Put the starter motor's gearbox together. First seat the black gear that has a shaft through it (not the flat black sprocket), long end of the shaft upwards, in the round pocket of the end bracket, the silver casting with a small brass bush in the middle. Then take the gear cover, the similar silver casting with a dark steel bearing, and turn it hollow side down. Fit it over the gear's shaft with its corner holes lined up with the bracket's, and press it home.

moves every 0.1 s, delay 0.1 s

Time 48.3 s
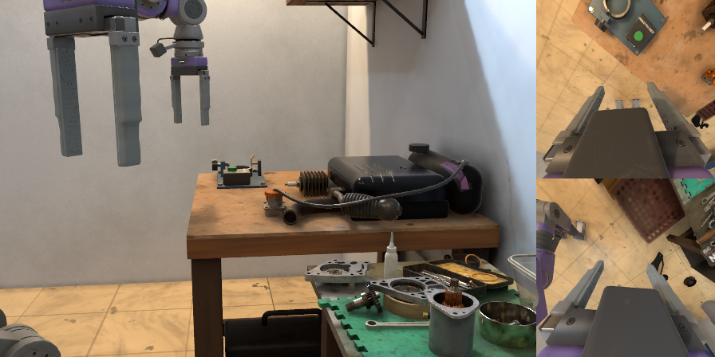C512 R464523370500600500577500437080e388413416 L457533554500600500577500437080e370450499

hold
R500501500
R500503500 L500499500
R500505500e500506501 Le499504499
R500508500e499511502 Le499508499
R500511500e499513502 Le498510499
R500513500e501514502 Le498510499
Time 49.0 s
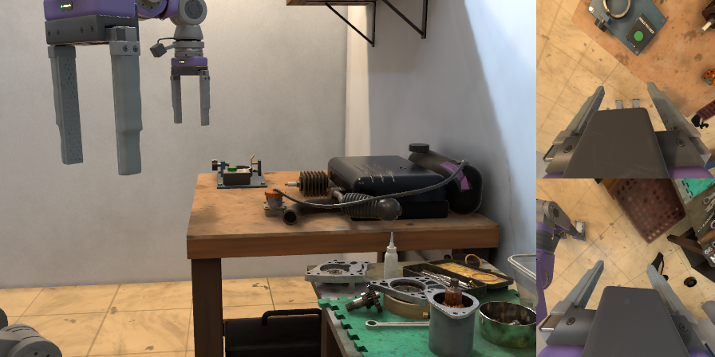C512 R464525370500600500577500437080e388416417 L457533554500600500577500437080e370452499

R500515500e501517503 L500499500e498512499
R500517500e501519504 Le498514499
R500518500e501521504 Le498516499
R500520500e501523505 L500499500e498517500
R500521500e502524505 Le499518500
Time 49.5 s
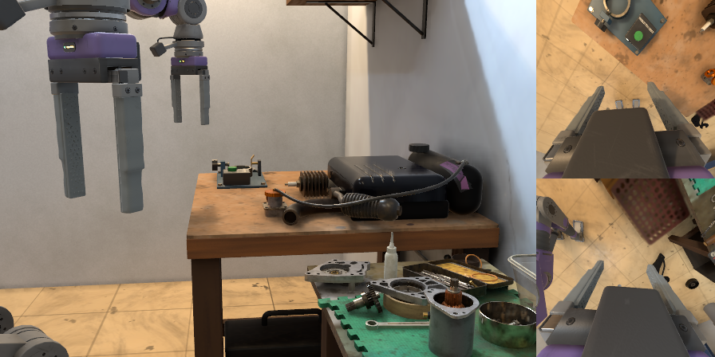C512 R464534370500600500577500437080e388425418 L456532554500600500577500437080e369459499

R501521500e502523505 Le499518500
R501521500e503523505 Le500518501
R500521500e502523506 Le500519501
R499521500e502523506 L500501500e501519501
R500519500e502522506 Le501519501
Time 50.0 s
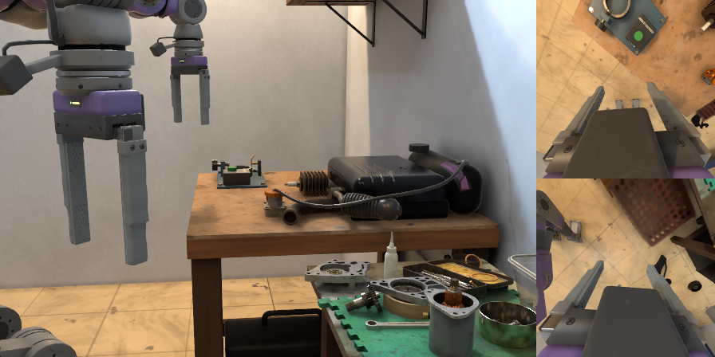C512 R464546370500600500577500437080e390437421 L457532554500600500577500437080e369469499

R500518500e502521506 Le501518501
R500516500e501519505 Le502517502
R500515500e502516504 Le502515501
R500513500e502512502 L500501500e502511501
R500511500e502508501 Le501508501
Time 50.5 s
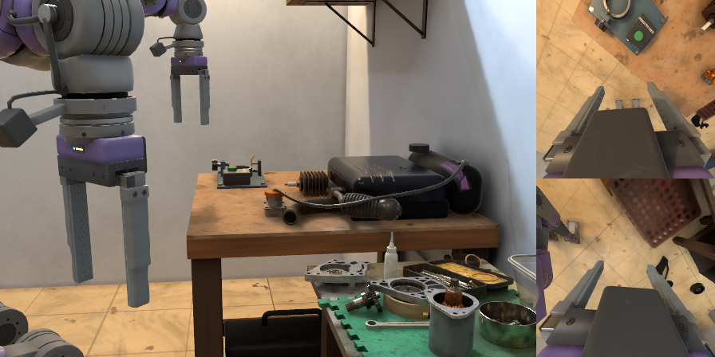C512 R464555370500600500577500437080e391448424 L456532554500600500577500437080e370479500

R499508500e502506500 Le501506501
R499506500e501504500
hold
hold
R518502516502507495494
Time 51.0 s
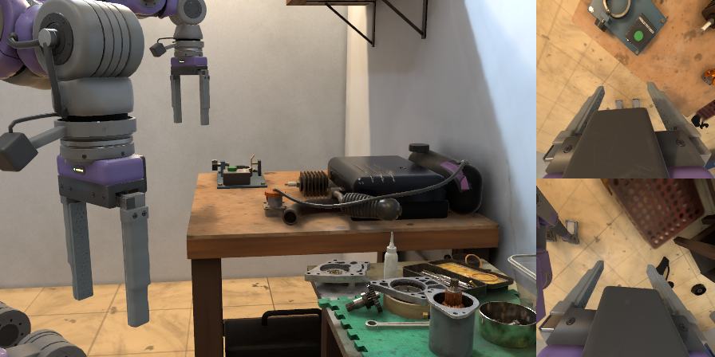C512 R464559370500600500577500437080e392451424 L456533554500600500577500437080e370482500

R535504532505513490488
R541503538506515488500
R541503537506516488491
R542503537506516488500
R542503538506516487494
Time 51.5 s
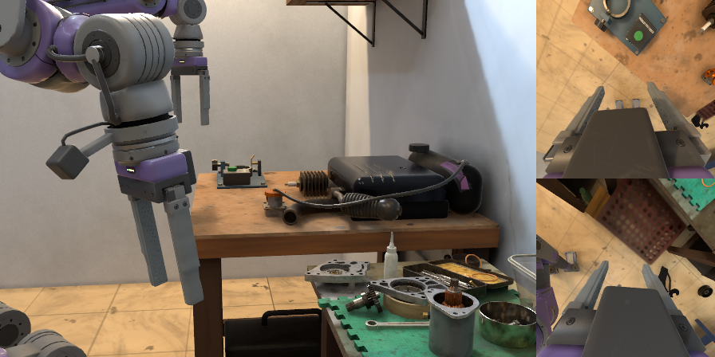C512 R479560385516599506562495421063e391451423 L456533554500600500577500437080e370482500

R542502537506516487500
R541502537506516487494
R542502537506516487500
R542502537506516487493
R542504535507517487500
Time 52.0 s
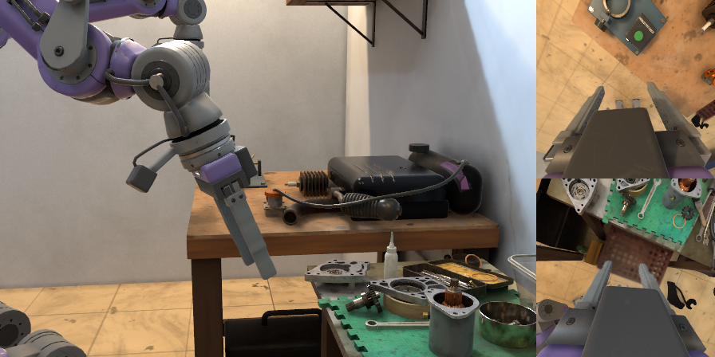C512 R501562405540592508534493406051e394451422 L456533554500600500577500437080e370482500

R541508532507517486500
R533517521505515488500
R523524511504511491500
R514521504503506495500
R508514502
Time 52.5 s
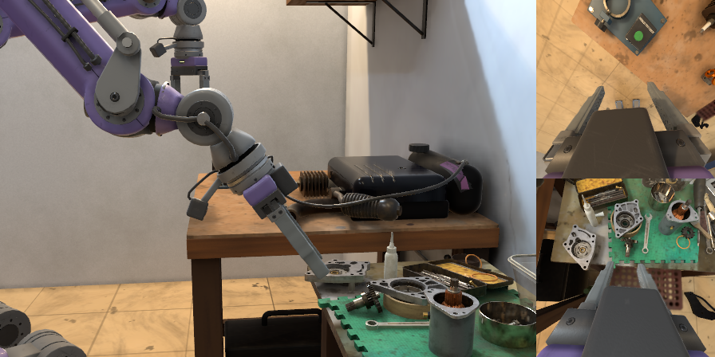C512 R520569419559580503506499400044e408454422 L456533554500600500577500437080e370482500

R504507501
R502504501500500500500
hold
hold
hold
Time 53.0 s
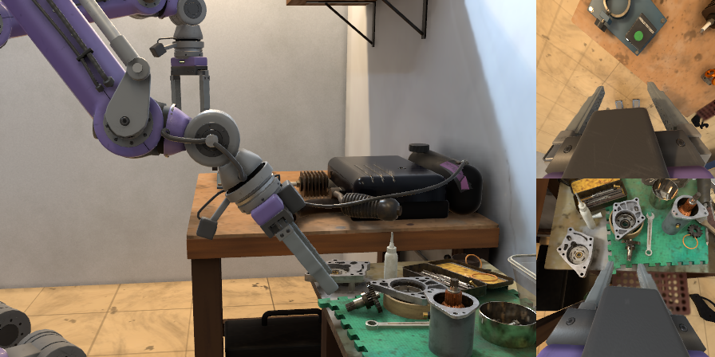C512 R522573420561579503504500400044e413456422 L456533554500600500577500437080e370482500

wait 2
R511505496500501500488
R520511493500501500485
R520515495500501500500
R515516498
R510513500
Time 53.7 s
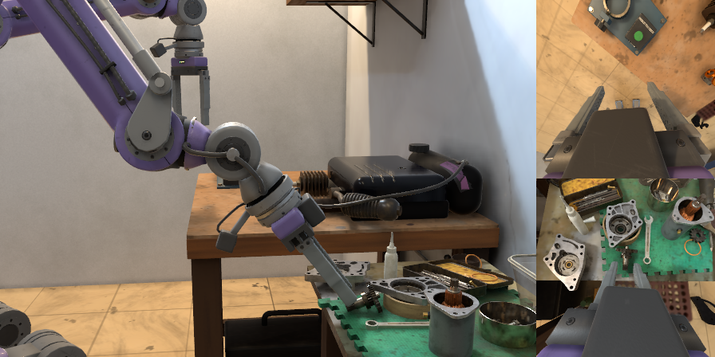C512 R529578418561579502503500400029e420459422 L457533554500600500577500437080e370482500

R507509500
R503504500
hold
hold
R500500500500500500471
hold
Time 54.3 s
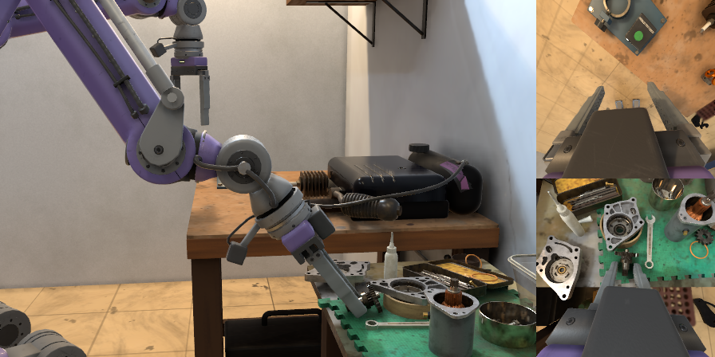C512 R532581418561579502503500400029e426462422 L456533554500600500577500437080e370482500

hold
hold
hold
hold
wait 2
R496490501499499500500
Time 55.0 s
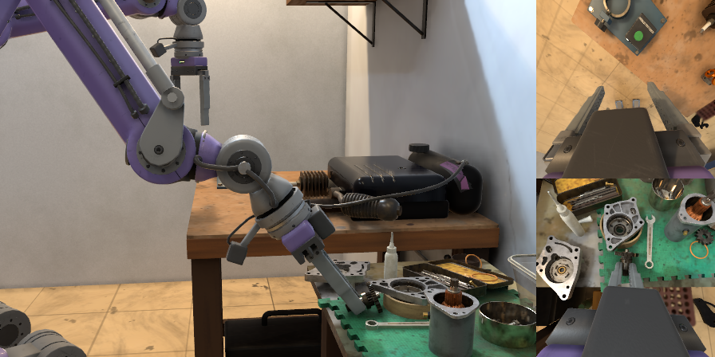C512 R532581418561579502503500400012e426462422 L456533554500600500577500437080e370482500

R492480503495496500500
R492479505484488499500
R495484507473479499500
R497486509468475500500
R498486510467474500500
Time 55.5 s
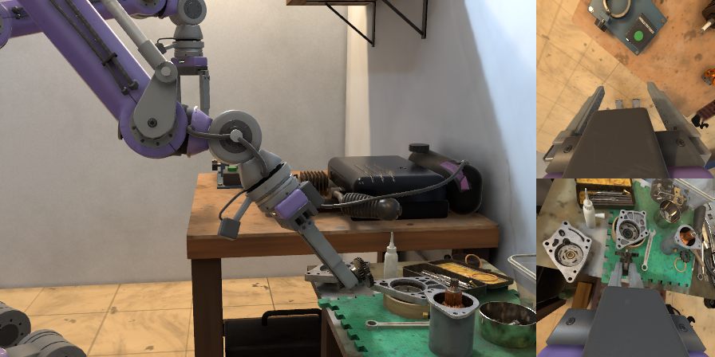C512 R529573420562578493525472407012e417458423 L457533554500600500577500437080e370482500

R497486510467474499500
R498487511468474499500
R498487511468474499500
R499488512467474499500
R500490512467474500500
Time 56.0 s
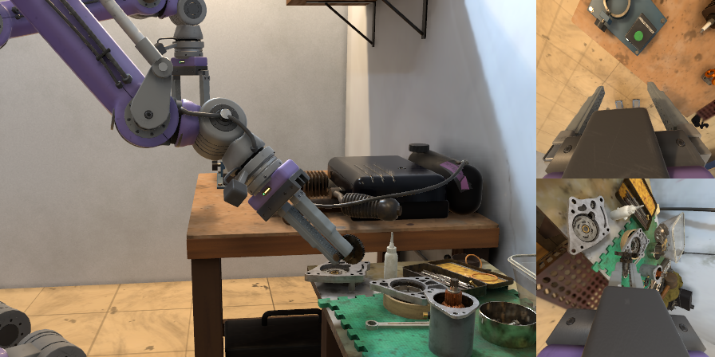C512 R527566426571568480558428462012e412456425 L456533554500600500577500437080e370482500

R500491512467475500500
R500493513468475499500
R501495516468474499500
R502497516467474500500
R502499516467474500500
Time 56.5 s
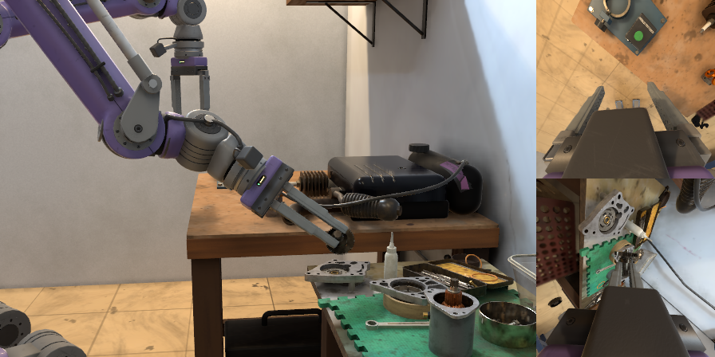C512 R527562434583553480556427539012e412456427 L456533554500600500577500437080e370482500

R502500517468474499500
R502501517468474499500
R502503516467474500500
R502505514468475500500
R502509510471477500500
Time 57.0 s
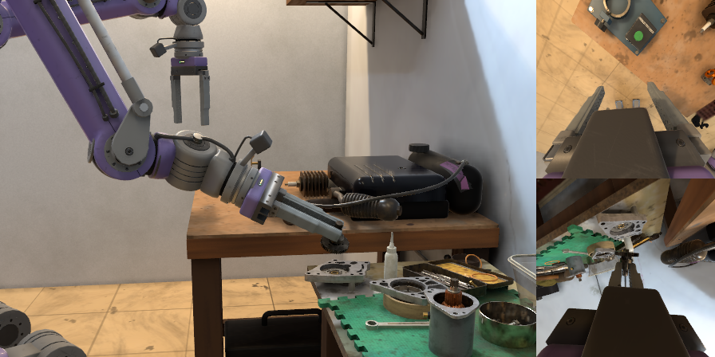C512 R528563443591542493521470593012e416459430 L456533554500600500577500437080e370482500

R501513507475480500500
R500511504485488500500
R500507502494495500500
R500504501498498500500
R500502501
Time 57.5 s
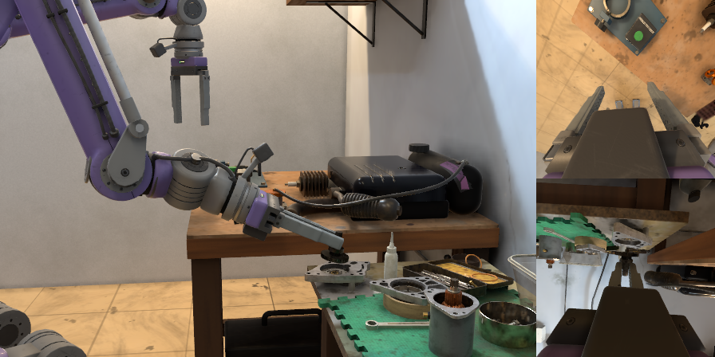C512 R529568445591540503497500600012e422462431 L456533554500600500577500437080e370482500

hold
hold
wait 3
R500505500
R500509500
R500510500
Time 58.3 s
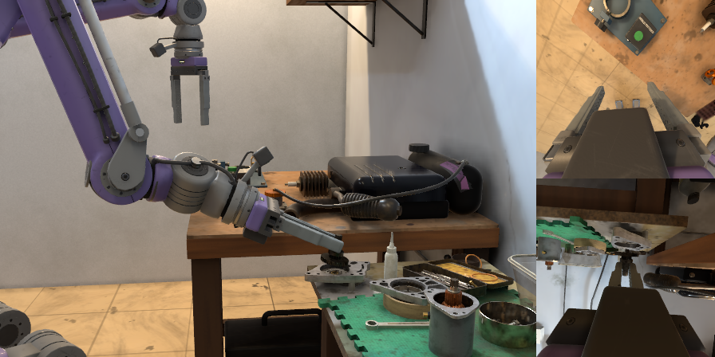C512 R529569446591540503496500600012e423463432 L456533554500600500577500437080e370482500

R500508500
R500505500
R500503500
R501501500
hold
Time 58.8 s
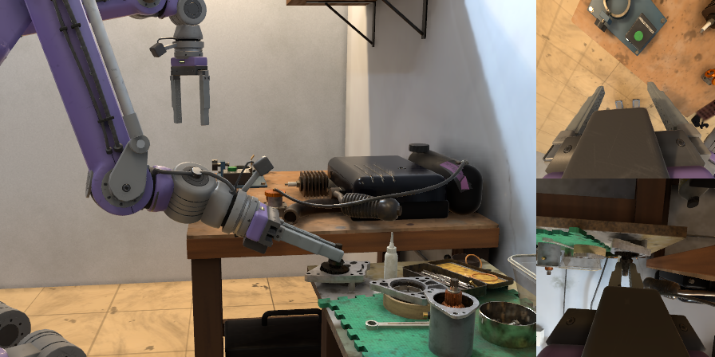C512 R529573445592540503496500600012e427466433 L456533554500600500577500437080e370482500

R502501500
R501501500500501498500
R500500499500501495500
R498500500500500492500
R497501500500500491500
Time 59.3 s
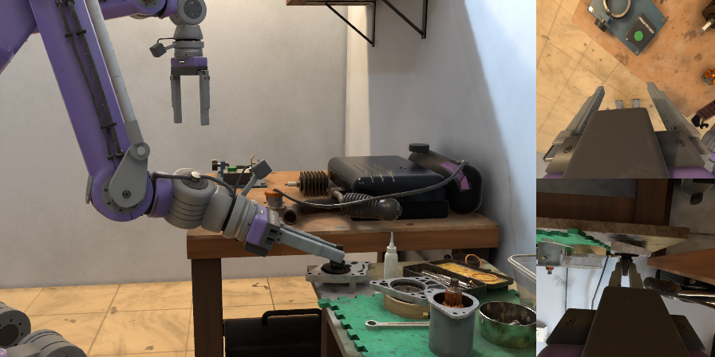C512 R529573445593536503497500600012e429468434 L456533554500600500577500437080e370482500

R497501500500500491500
R498500500500500494500
hold
hold
R500500500500500500522
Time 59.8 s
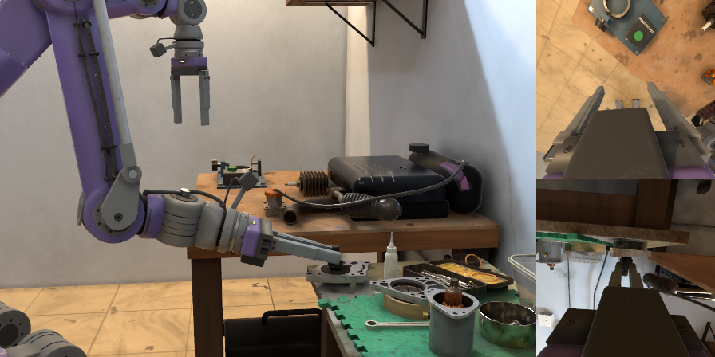C512 R528573445597526503497500600012e434473437 L456533554500600500577500437080e370482500

hold
hold
hold
hold
hold
R499498500
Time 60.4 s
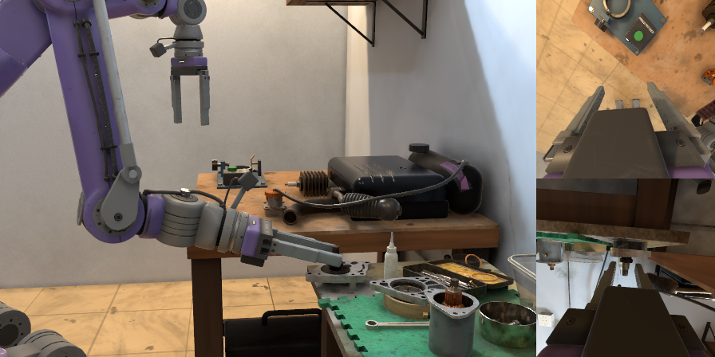C512 R528573445597526503497500600034e434473437 L456533554500600500577500437080e370482500

R493488500
R488478498501501500504
R492476493508510501500
R500480488516521501510
R506484485521528501500
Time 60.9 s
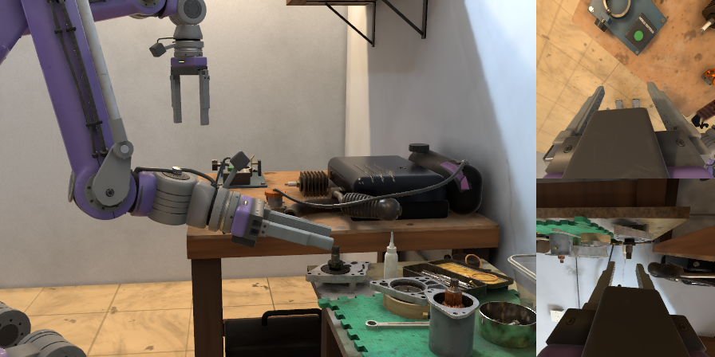C512 R525565443596527495507492599044e426466435 L456533554500600500577500437080e370482500

R509487483524532500507
R510489482525533500500
R509491483525533501506
R509492483525533501500
R509494484525534501506
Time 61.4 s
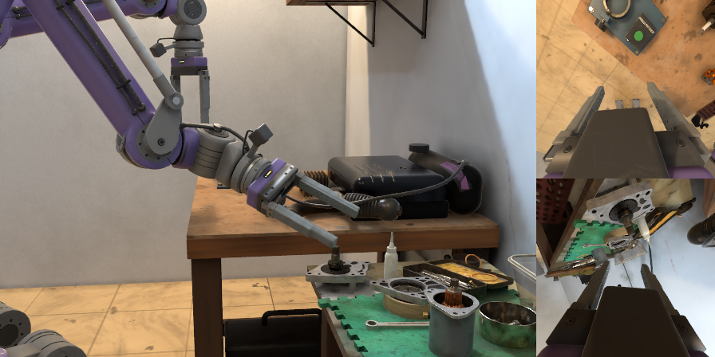C512 R530558434580542456560453565057e418461433 L456533554500600500577500437080e370482500

R509497485525533501500
R510499487525533501504
R511501487525533501500
R512503488525533501503
R513505490525533501500
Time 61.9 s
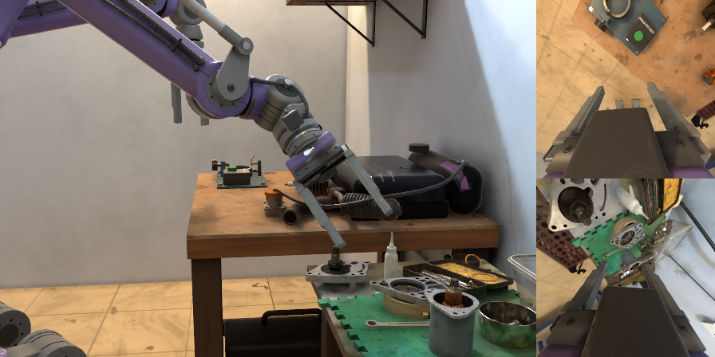C512 R535557427544569443580441491070e423463432 L456533554500600500577500437080e370482500

R513507491525533501503
R514509492525532501500
R516511493526532501504
R517511493526533501500
R517510494525533501503
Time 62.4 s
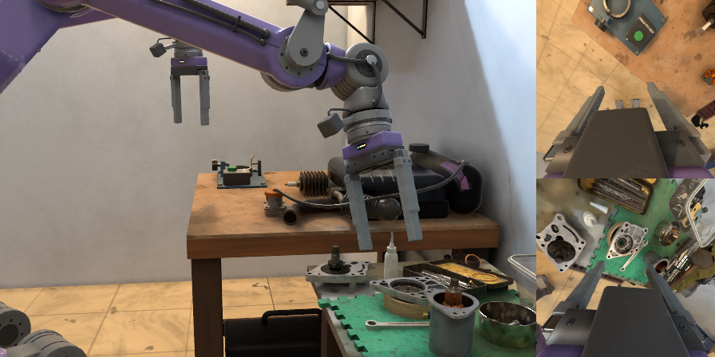C512 R543562423511593465554465423077e437472428 L456533554500600500577500437080e370482500

R515509496525531501500
R512507497523528501500
R509505498515518500500
R506503498506508500500
R504502499
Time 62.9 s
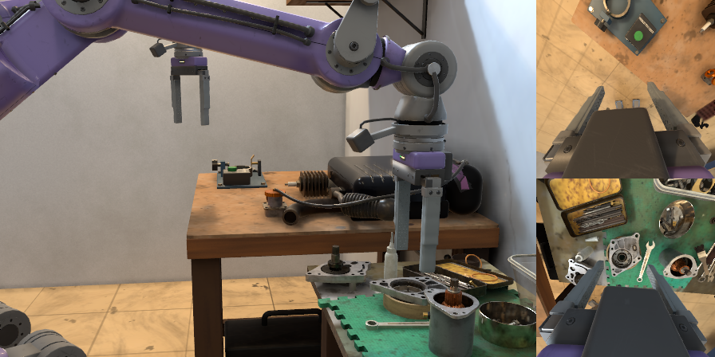C512 R550566421500600499511499401080e448480419 L456533554500600500577500437080e370482500

hold
hold
R500500500
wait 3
R500511500
R500522501 L502500496499500499500
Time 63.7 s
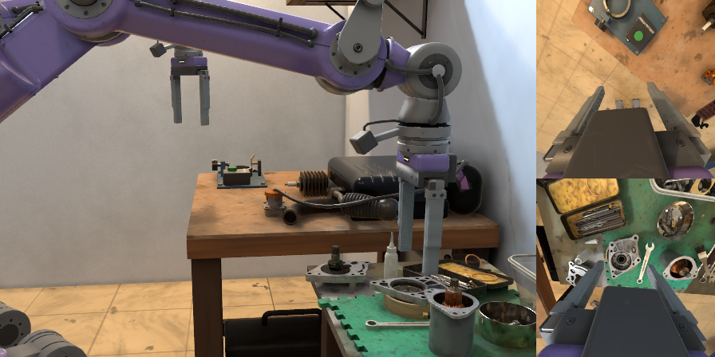C512 R551566420500600499510499401080e449482419 L456533554500600500577500437080e370482500

R501524501501500500500 L509503478496499494500
R500519500 L517505460493499489500
R500513499 L520505450491499487500
R500509501 L521505449490499487500
L521505450489498486500
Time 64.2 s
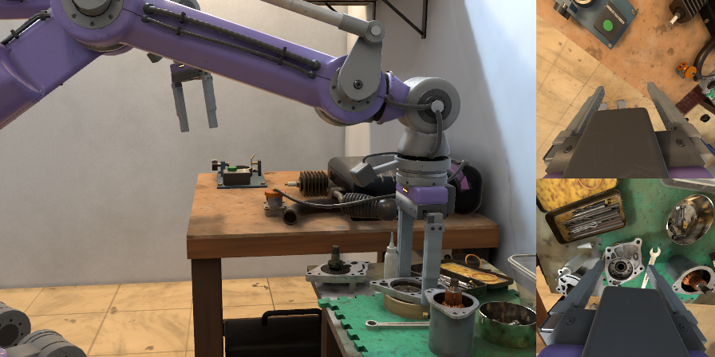C512 R551576421500600500510500401080e451484419 L463534540514599491577484438080e364473495

R500501500500500500460 L521504450489498486500
R500500500500500500460 L521504450490499486500
R500500500500500500460 L521504450490499486500
R500499500500500500460 L520504450490499486500
R500499500500500500490 L521503451490499486500
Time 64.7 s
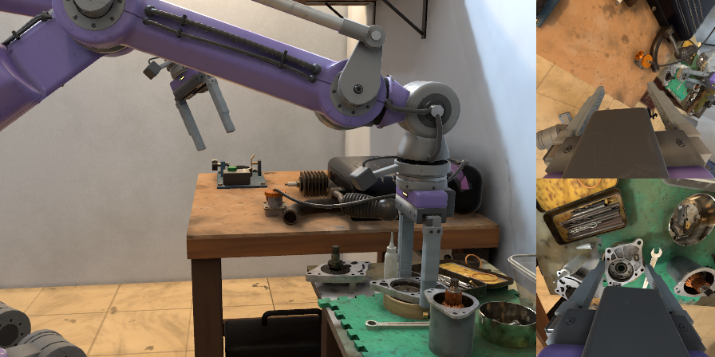C512 R551578421500600500510500401073e452485419 L476537510541587474569451447080e356464488

R500500500500500500490 L521503451490499487500
R500500500500500500490 L520503451490498487500
L520503450490498486500
L520503450490499486500
L520503451490499486500
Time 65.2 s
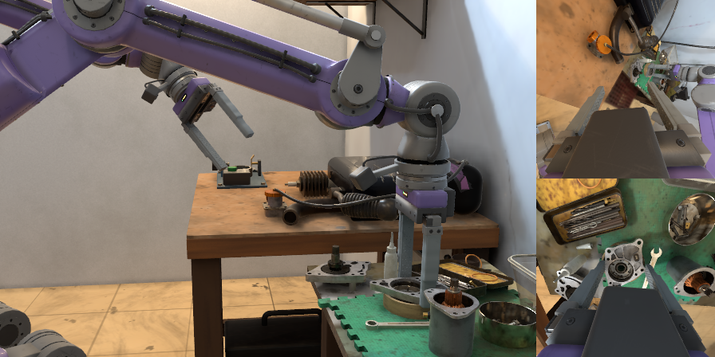C512 R551578421500600500510500401073e452485419 L487539486561570462556429458080e354461484

R500498500 L519503452490499486500
R500488500 L519502452490499487500
R499478500 L519502452490499487500
R497472500500501500500 L519503452489499486500
R492471501500503500500 L521505453489499485480
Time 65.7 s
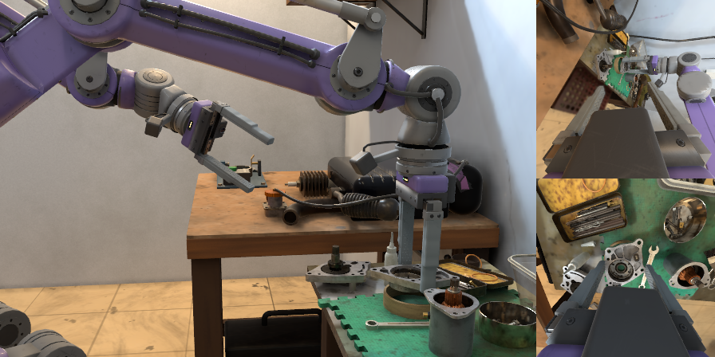C512 R551571421500600500510500401073e451483419 L499541456578541453534409476080e360464481

R483470503500509500500 L523510457489498485500
R474470504500514500500 L525515462489498485460
R471471504500516500500 L527520471489499484465
R473475504500515500500 L526523480490499485500
R482484503500509500500 L517517489493499491500
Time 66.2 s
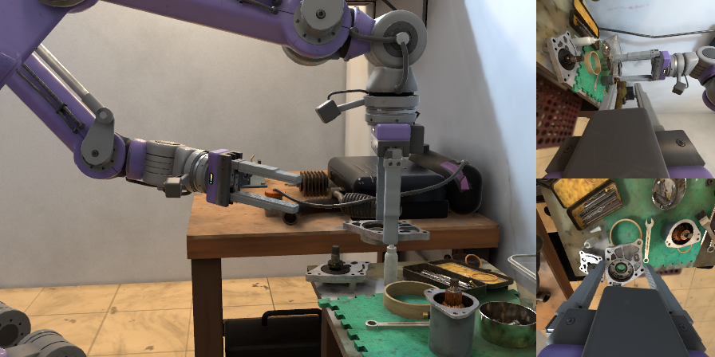C512 R539555422500600500489500401073e439471420 L513549437587507450506400496027e379479475

R491493502 L508508495
L503503499
R500499500 L501501500500500500500
hold
hold
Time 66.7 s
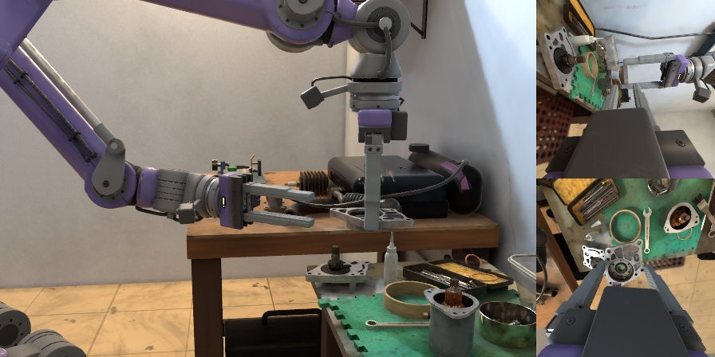C512 R536552423500600500484500401073e434467421 L517552435587500451500400500027e386488473

R500500500 L510499494
L519499488500500499500
L520500487
L517500490
L513499492
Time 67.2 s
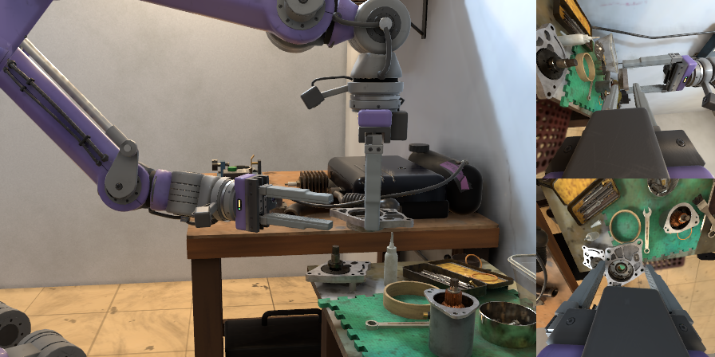C512 R536553423500600500484500401073e434467421 L524552431587499451499400500027e389492471

L509500494
L505500498
hold
hold
L500500500500500500473
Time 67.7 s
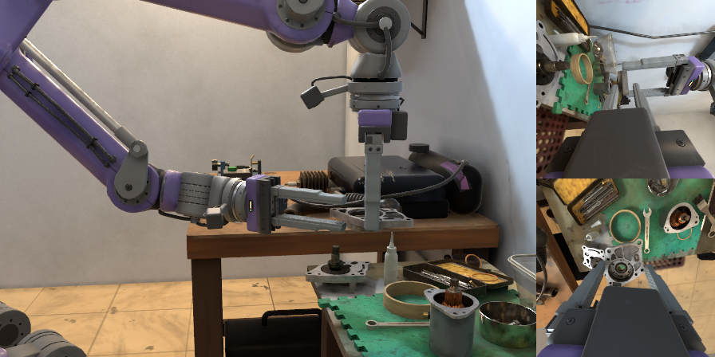C512 R536552423500600500484500401073e434467421 L528552429587499451499400500027e391495470

hold
hold
hold
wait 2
R500500500500501500510
hold
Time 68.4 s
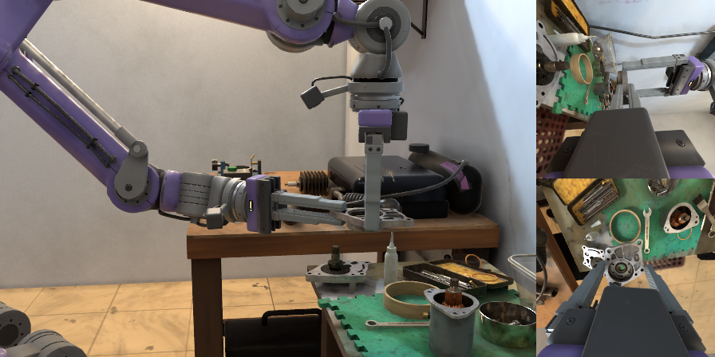C512 R536553423500600500484500401073e434467421 L528552429587499451499400500009e391495470

R500500500500500500500
hold
R500496500
R500490500
R500483500 L500499500497500502500
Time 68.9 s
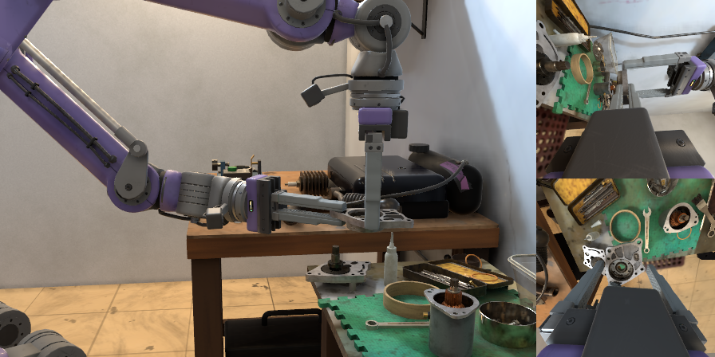C512 R536551423500600500484500401080e434467421 L528552429587500451500400500009e391495470

R500475500 L500499500492500504500
R499473500500501500500 L500500500483500510500
R499476501500503500500 L500500500471500517500
R499483502500505500496 L500499500461500523500
R499493502500507500500 L500500500455500526500
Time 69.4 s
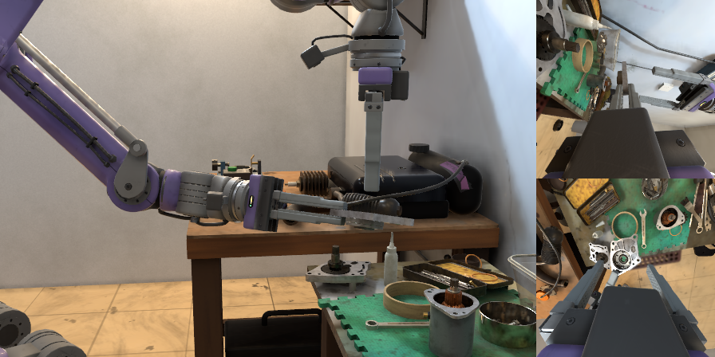C512 R535539423500600500481500402080e432466420 L528552429587500451518408533009e391495470

R499499502500509500493 L500500500453500527500
R499500502500510500500 L500500500452500528500
R499500502500509500500 L500500500452500528500
R498500502500509500500 L499499500452500528500
R498500502500509499495 L500499500452500528500
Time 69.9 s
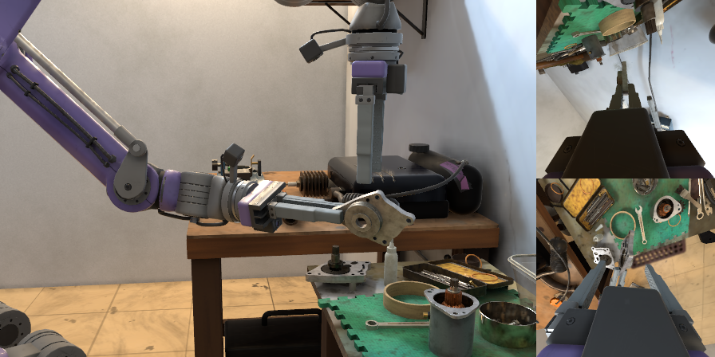C512 R535538424500600500465500406073e431465421 L528552429587500451548485586009e391495469

R499500502499509499500 L500500500451501528500
R499500502499508500500 L500500500451501528500
R499500502500506500500 L500500501452500528500
R499500501500504500500 L500499500454500528500
R500500500 L500499500456500526500
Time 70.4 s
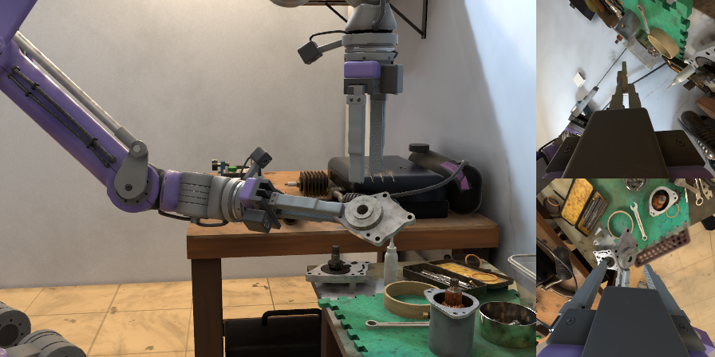C512 R534538425501600499452500412068e430464421 L528552429587499451535571561009e391495470

L500500500461500523500
L500500500468500518500
L500500500478500512500
L500500500490500506500
hold
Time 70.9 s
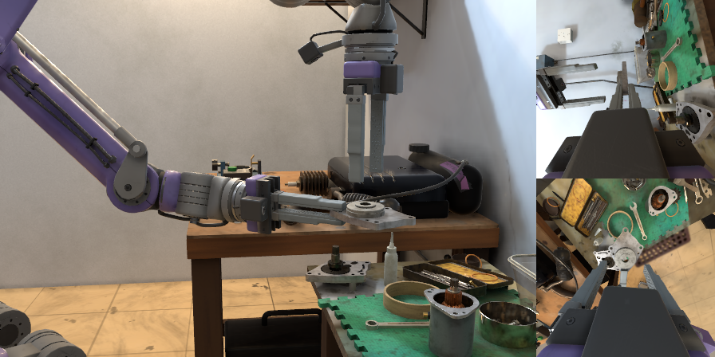C512 R534538425501600499451499413068e430465421 L528552429587499451501600500009e391495469

hold
hold
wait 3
R500512500501500500496
R500524501
R500526501
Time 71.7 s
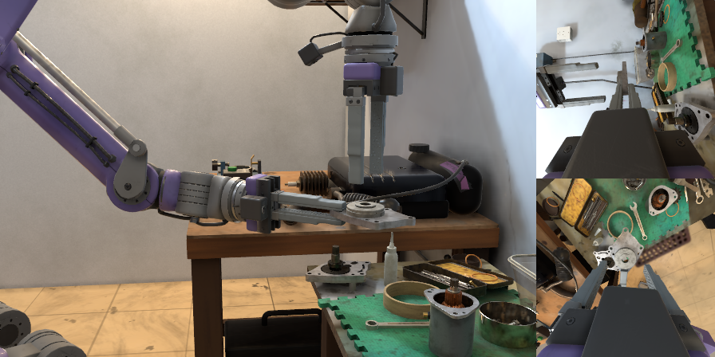C512 R534540425501600500451500413068e431465421 L528552429587500451500600500009e391495470

R500521501
R500515500
R500510500
hold
R500501500
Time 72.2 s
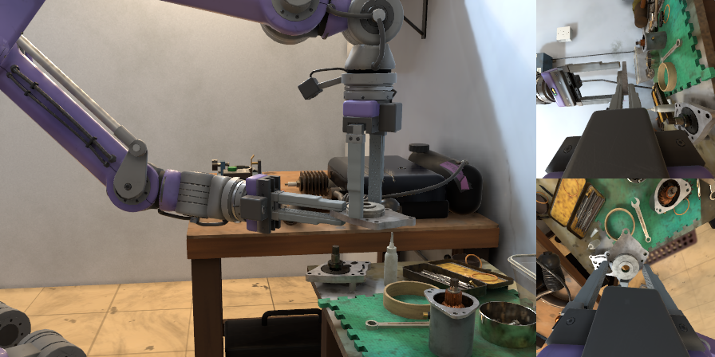C512 R534550425501600500451500413064e432466421 L528552429587500451500600500009e391495470

R500500500500500500460
R500500500500500500460
R500500500500500500460
R500500500500500500460
R500500500500499500490
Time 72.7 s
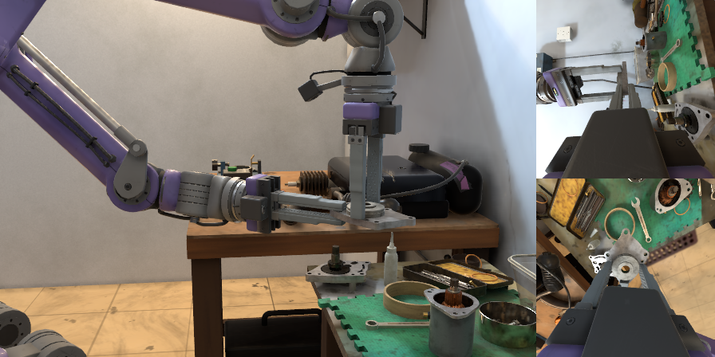C512 R534551425501600500451500413050e432466421 L528552429587500451500600500009e391495470

R500500500500499500490
R500500500500500500490
hold
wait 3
L500500500499500500519
hold
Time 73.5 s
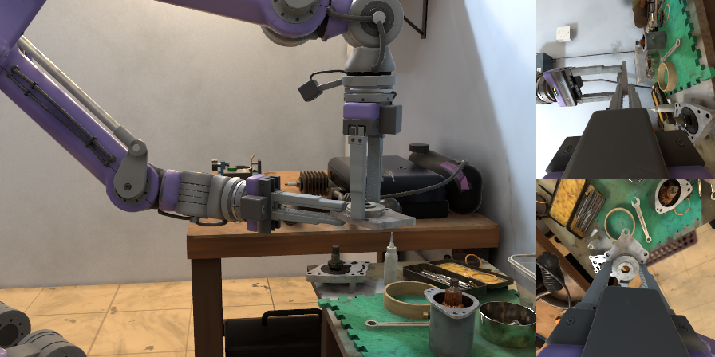C512 R534551425500600500451500413050e432466421 L528552429587500451500600500009e391495469

hold
hold
hold
hold
L492500504
L479500512
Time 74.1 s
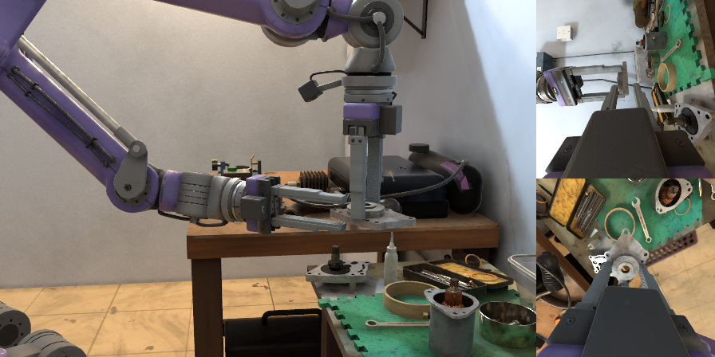C512 R534551425500600500451500413050e432466421 L528552429587499451500600499028e391495469

R497500507500491500500 L469498519
R493502519500475500500 L464497521
R490503528500464500500 L462496522
R490503530500461500500 L462495523
R490504529500461500500 L462494522
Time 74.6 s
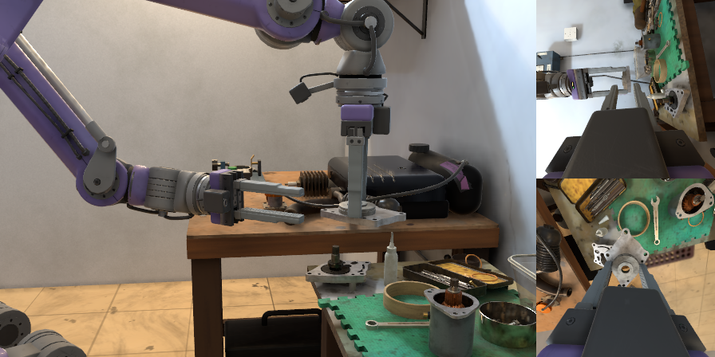C512 R532552432500600500481500402050e430465423 L511551438588499452500600499028e384485475

R491506527500461500500 L462494523
R493510522500469500500 L470495518
R495517514500484500500 L486497508
R498521506500495500500 L498500501
R499520502
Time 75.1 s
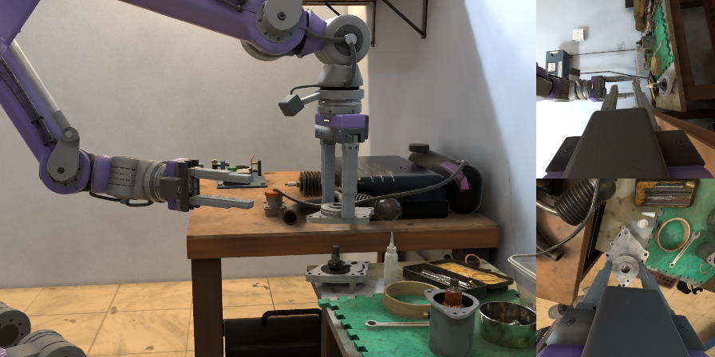C512 R527557445500600500539500408050e429465427 L495548447587499452500600499028e375476480

R500516501
R500510500
R500505500
R500503500
hold
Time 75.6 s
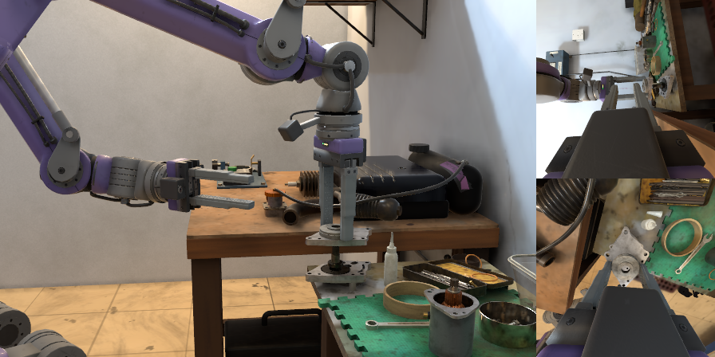C512 R527564445500600500539500408050e431467427 L495548447587499451500600499028e375476480

hold
hold
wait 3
R500505500
R500511500
R500513500
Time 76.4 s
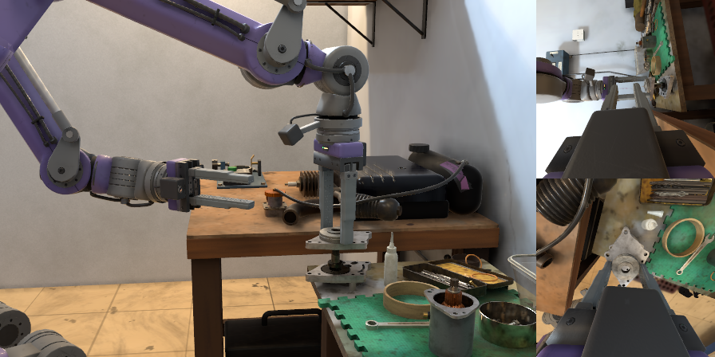C512 R527566445500600500539500408050e431467427 L495548447587499451500600499028e375476480

R500513500
R500511500
R500509500
R500506500
R500504500
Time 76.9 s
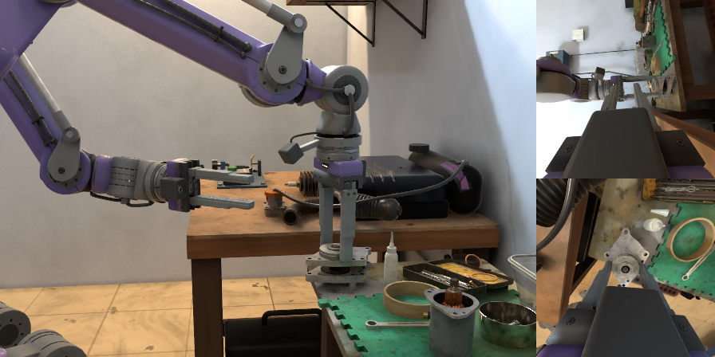C512 R527573445500600500539500408050e433469428 L495548447587499451500600499028e375476480

R500503500
R500503500
hold
hold
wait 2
R500501500
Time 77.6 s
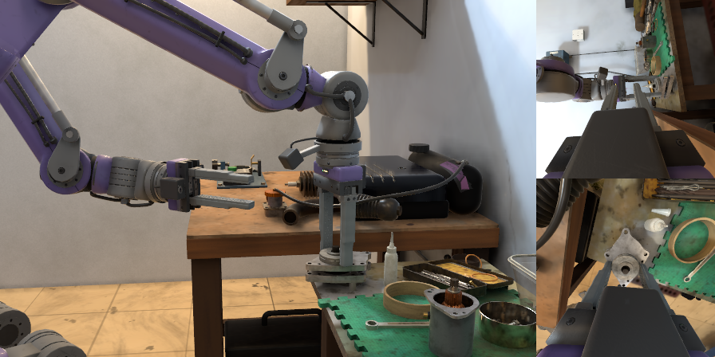C512 R527574445500600500539500408050e434469428 L495548447587499451500600499028e375476480

R500504500
R500505500
R500504500
R500504500
R500507500
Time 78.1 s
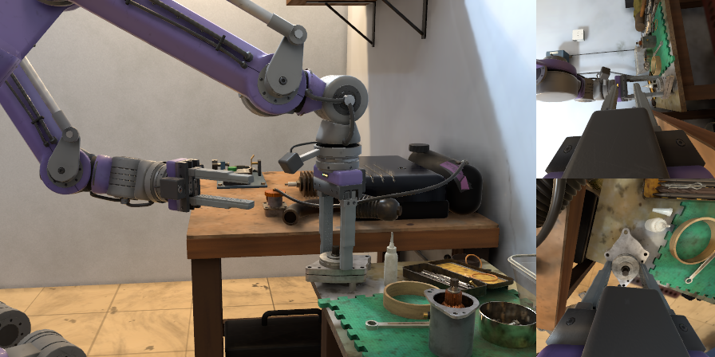C512 R527576445500600500539500408050e435470428 L495548447587499451500600499028e375476480

R500509500
R500511500
R501511500500500501500
hold
hold
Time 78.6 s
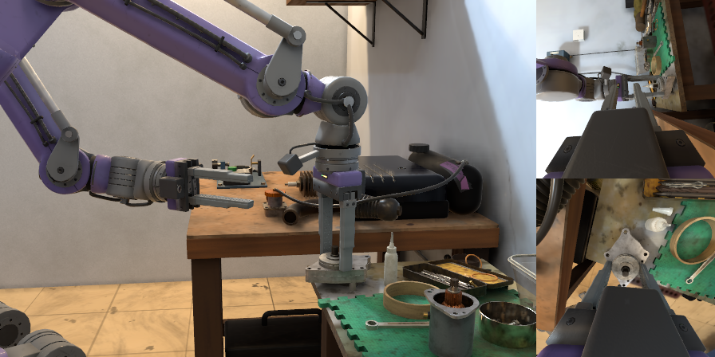C512 R527576445500600500539500408050e435470428 L495548447587499451500600499028e375476480

R500510500
R500506500
R500502500
R500498500
R500496500
R500495500
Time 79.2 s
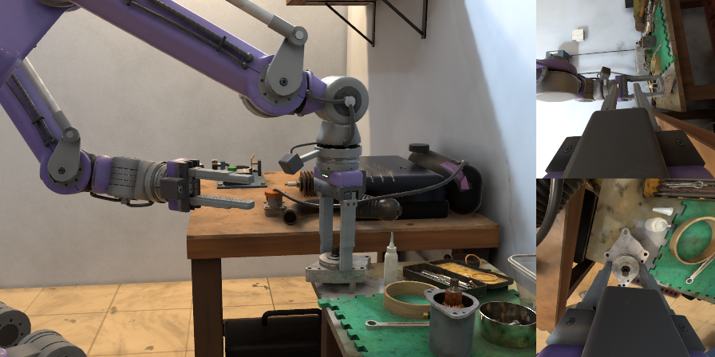C512 R527576445500600500539500408050e435470428 L495548447587499451500600499028e375476480

hold
hold
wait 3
R500497500
hold
hold
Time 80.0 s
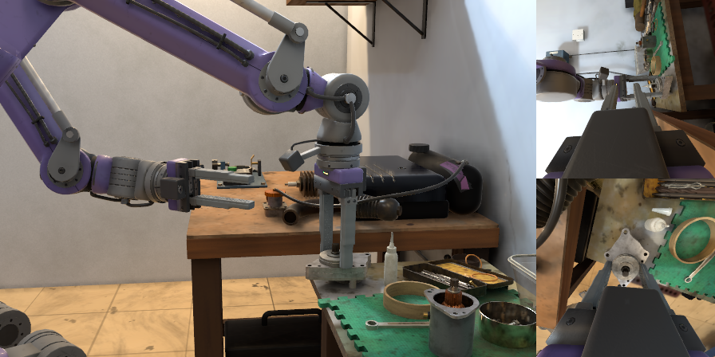C512 R527575445500600500539500408050e435470428 L495548447587499451500600499028e375476480

hold
R500501500
R500502500
R500502500
R500500500500500500518
hold
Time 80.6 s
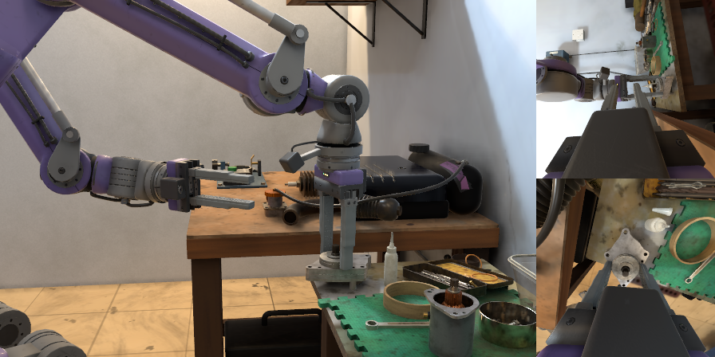C512 R527576445500600500539500408050e435470428 L495548447587499451500600499028e375476480

hold
hold
R500499500
R500492500
R500483500
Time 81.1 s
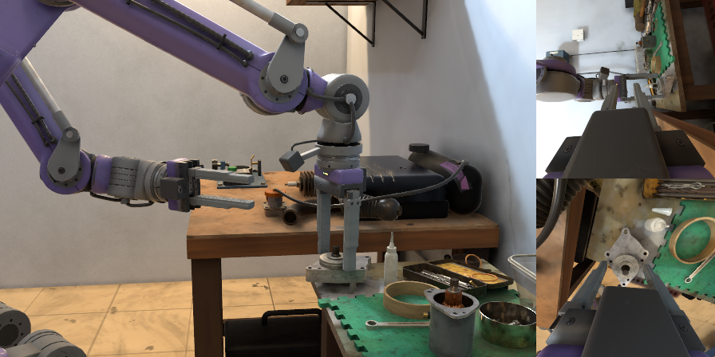C512 R527575445500600500539500408068e435470428 L495548447587499451500600499028e375476480

R499473500
R499466500
R500462500
R500464500
R500478500
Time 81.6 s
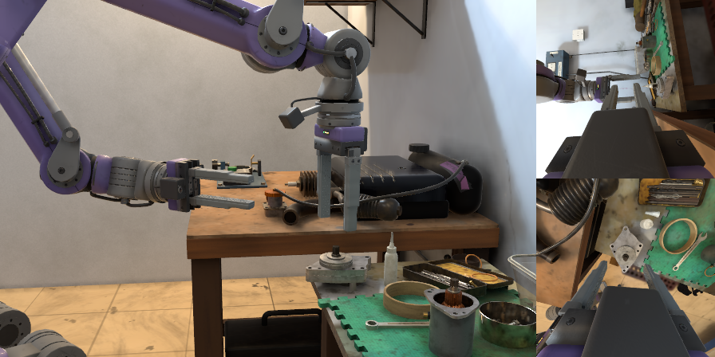C512 R527560445500600500539500408068e430466427 L495548447587499451500600499028e375476480

R500493500
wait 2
R500500500
hold
R501501500
hold
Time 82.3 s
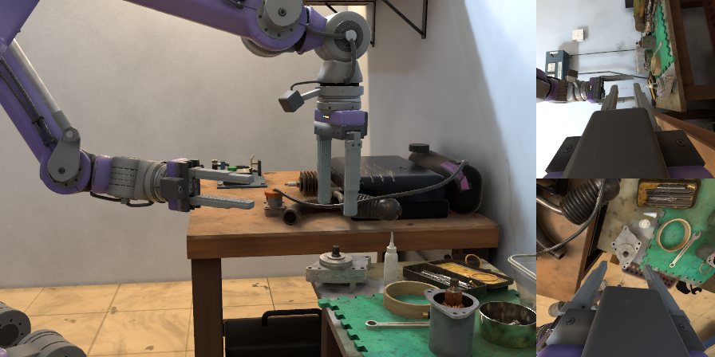C512 R527554445500600500539500408068e428465427 L495548447587499451500600499028e375476480

R500501500
hold
hold
hold
hold
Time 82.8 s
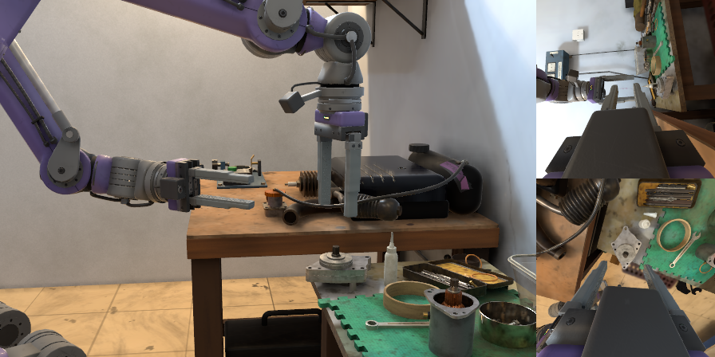C512 R527555445500600500539500408068e429465427 L495548447587499451500600499028e375476480

hold
hold
hold
hold
hold
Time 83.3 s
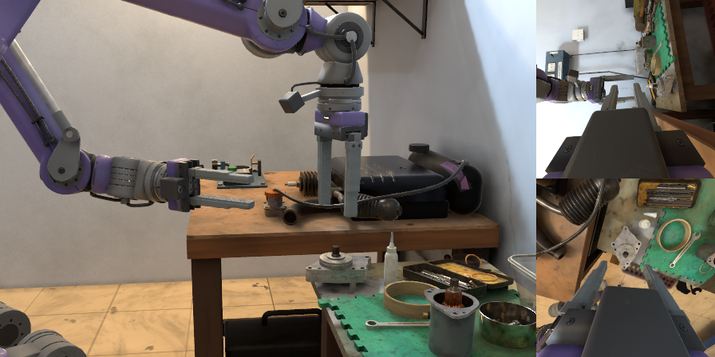C512 R527555445500600500539500408068e429465427 L495548447587499451500600499028e375476480

done
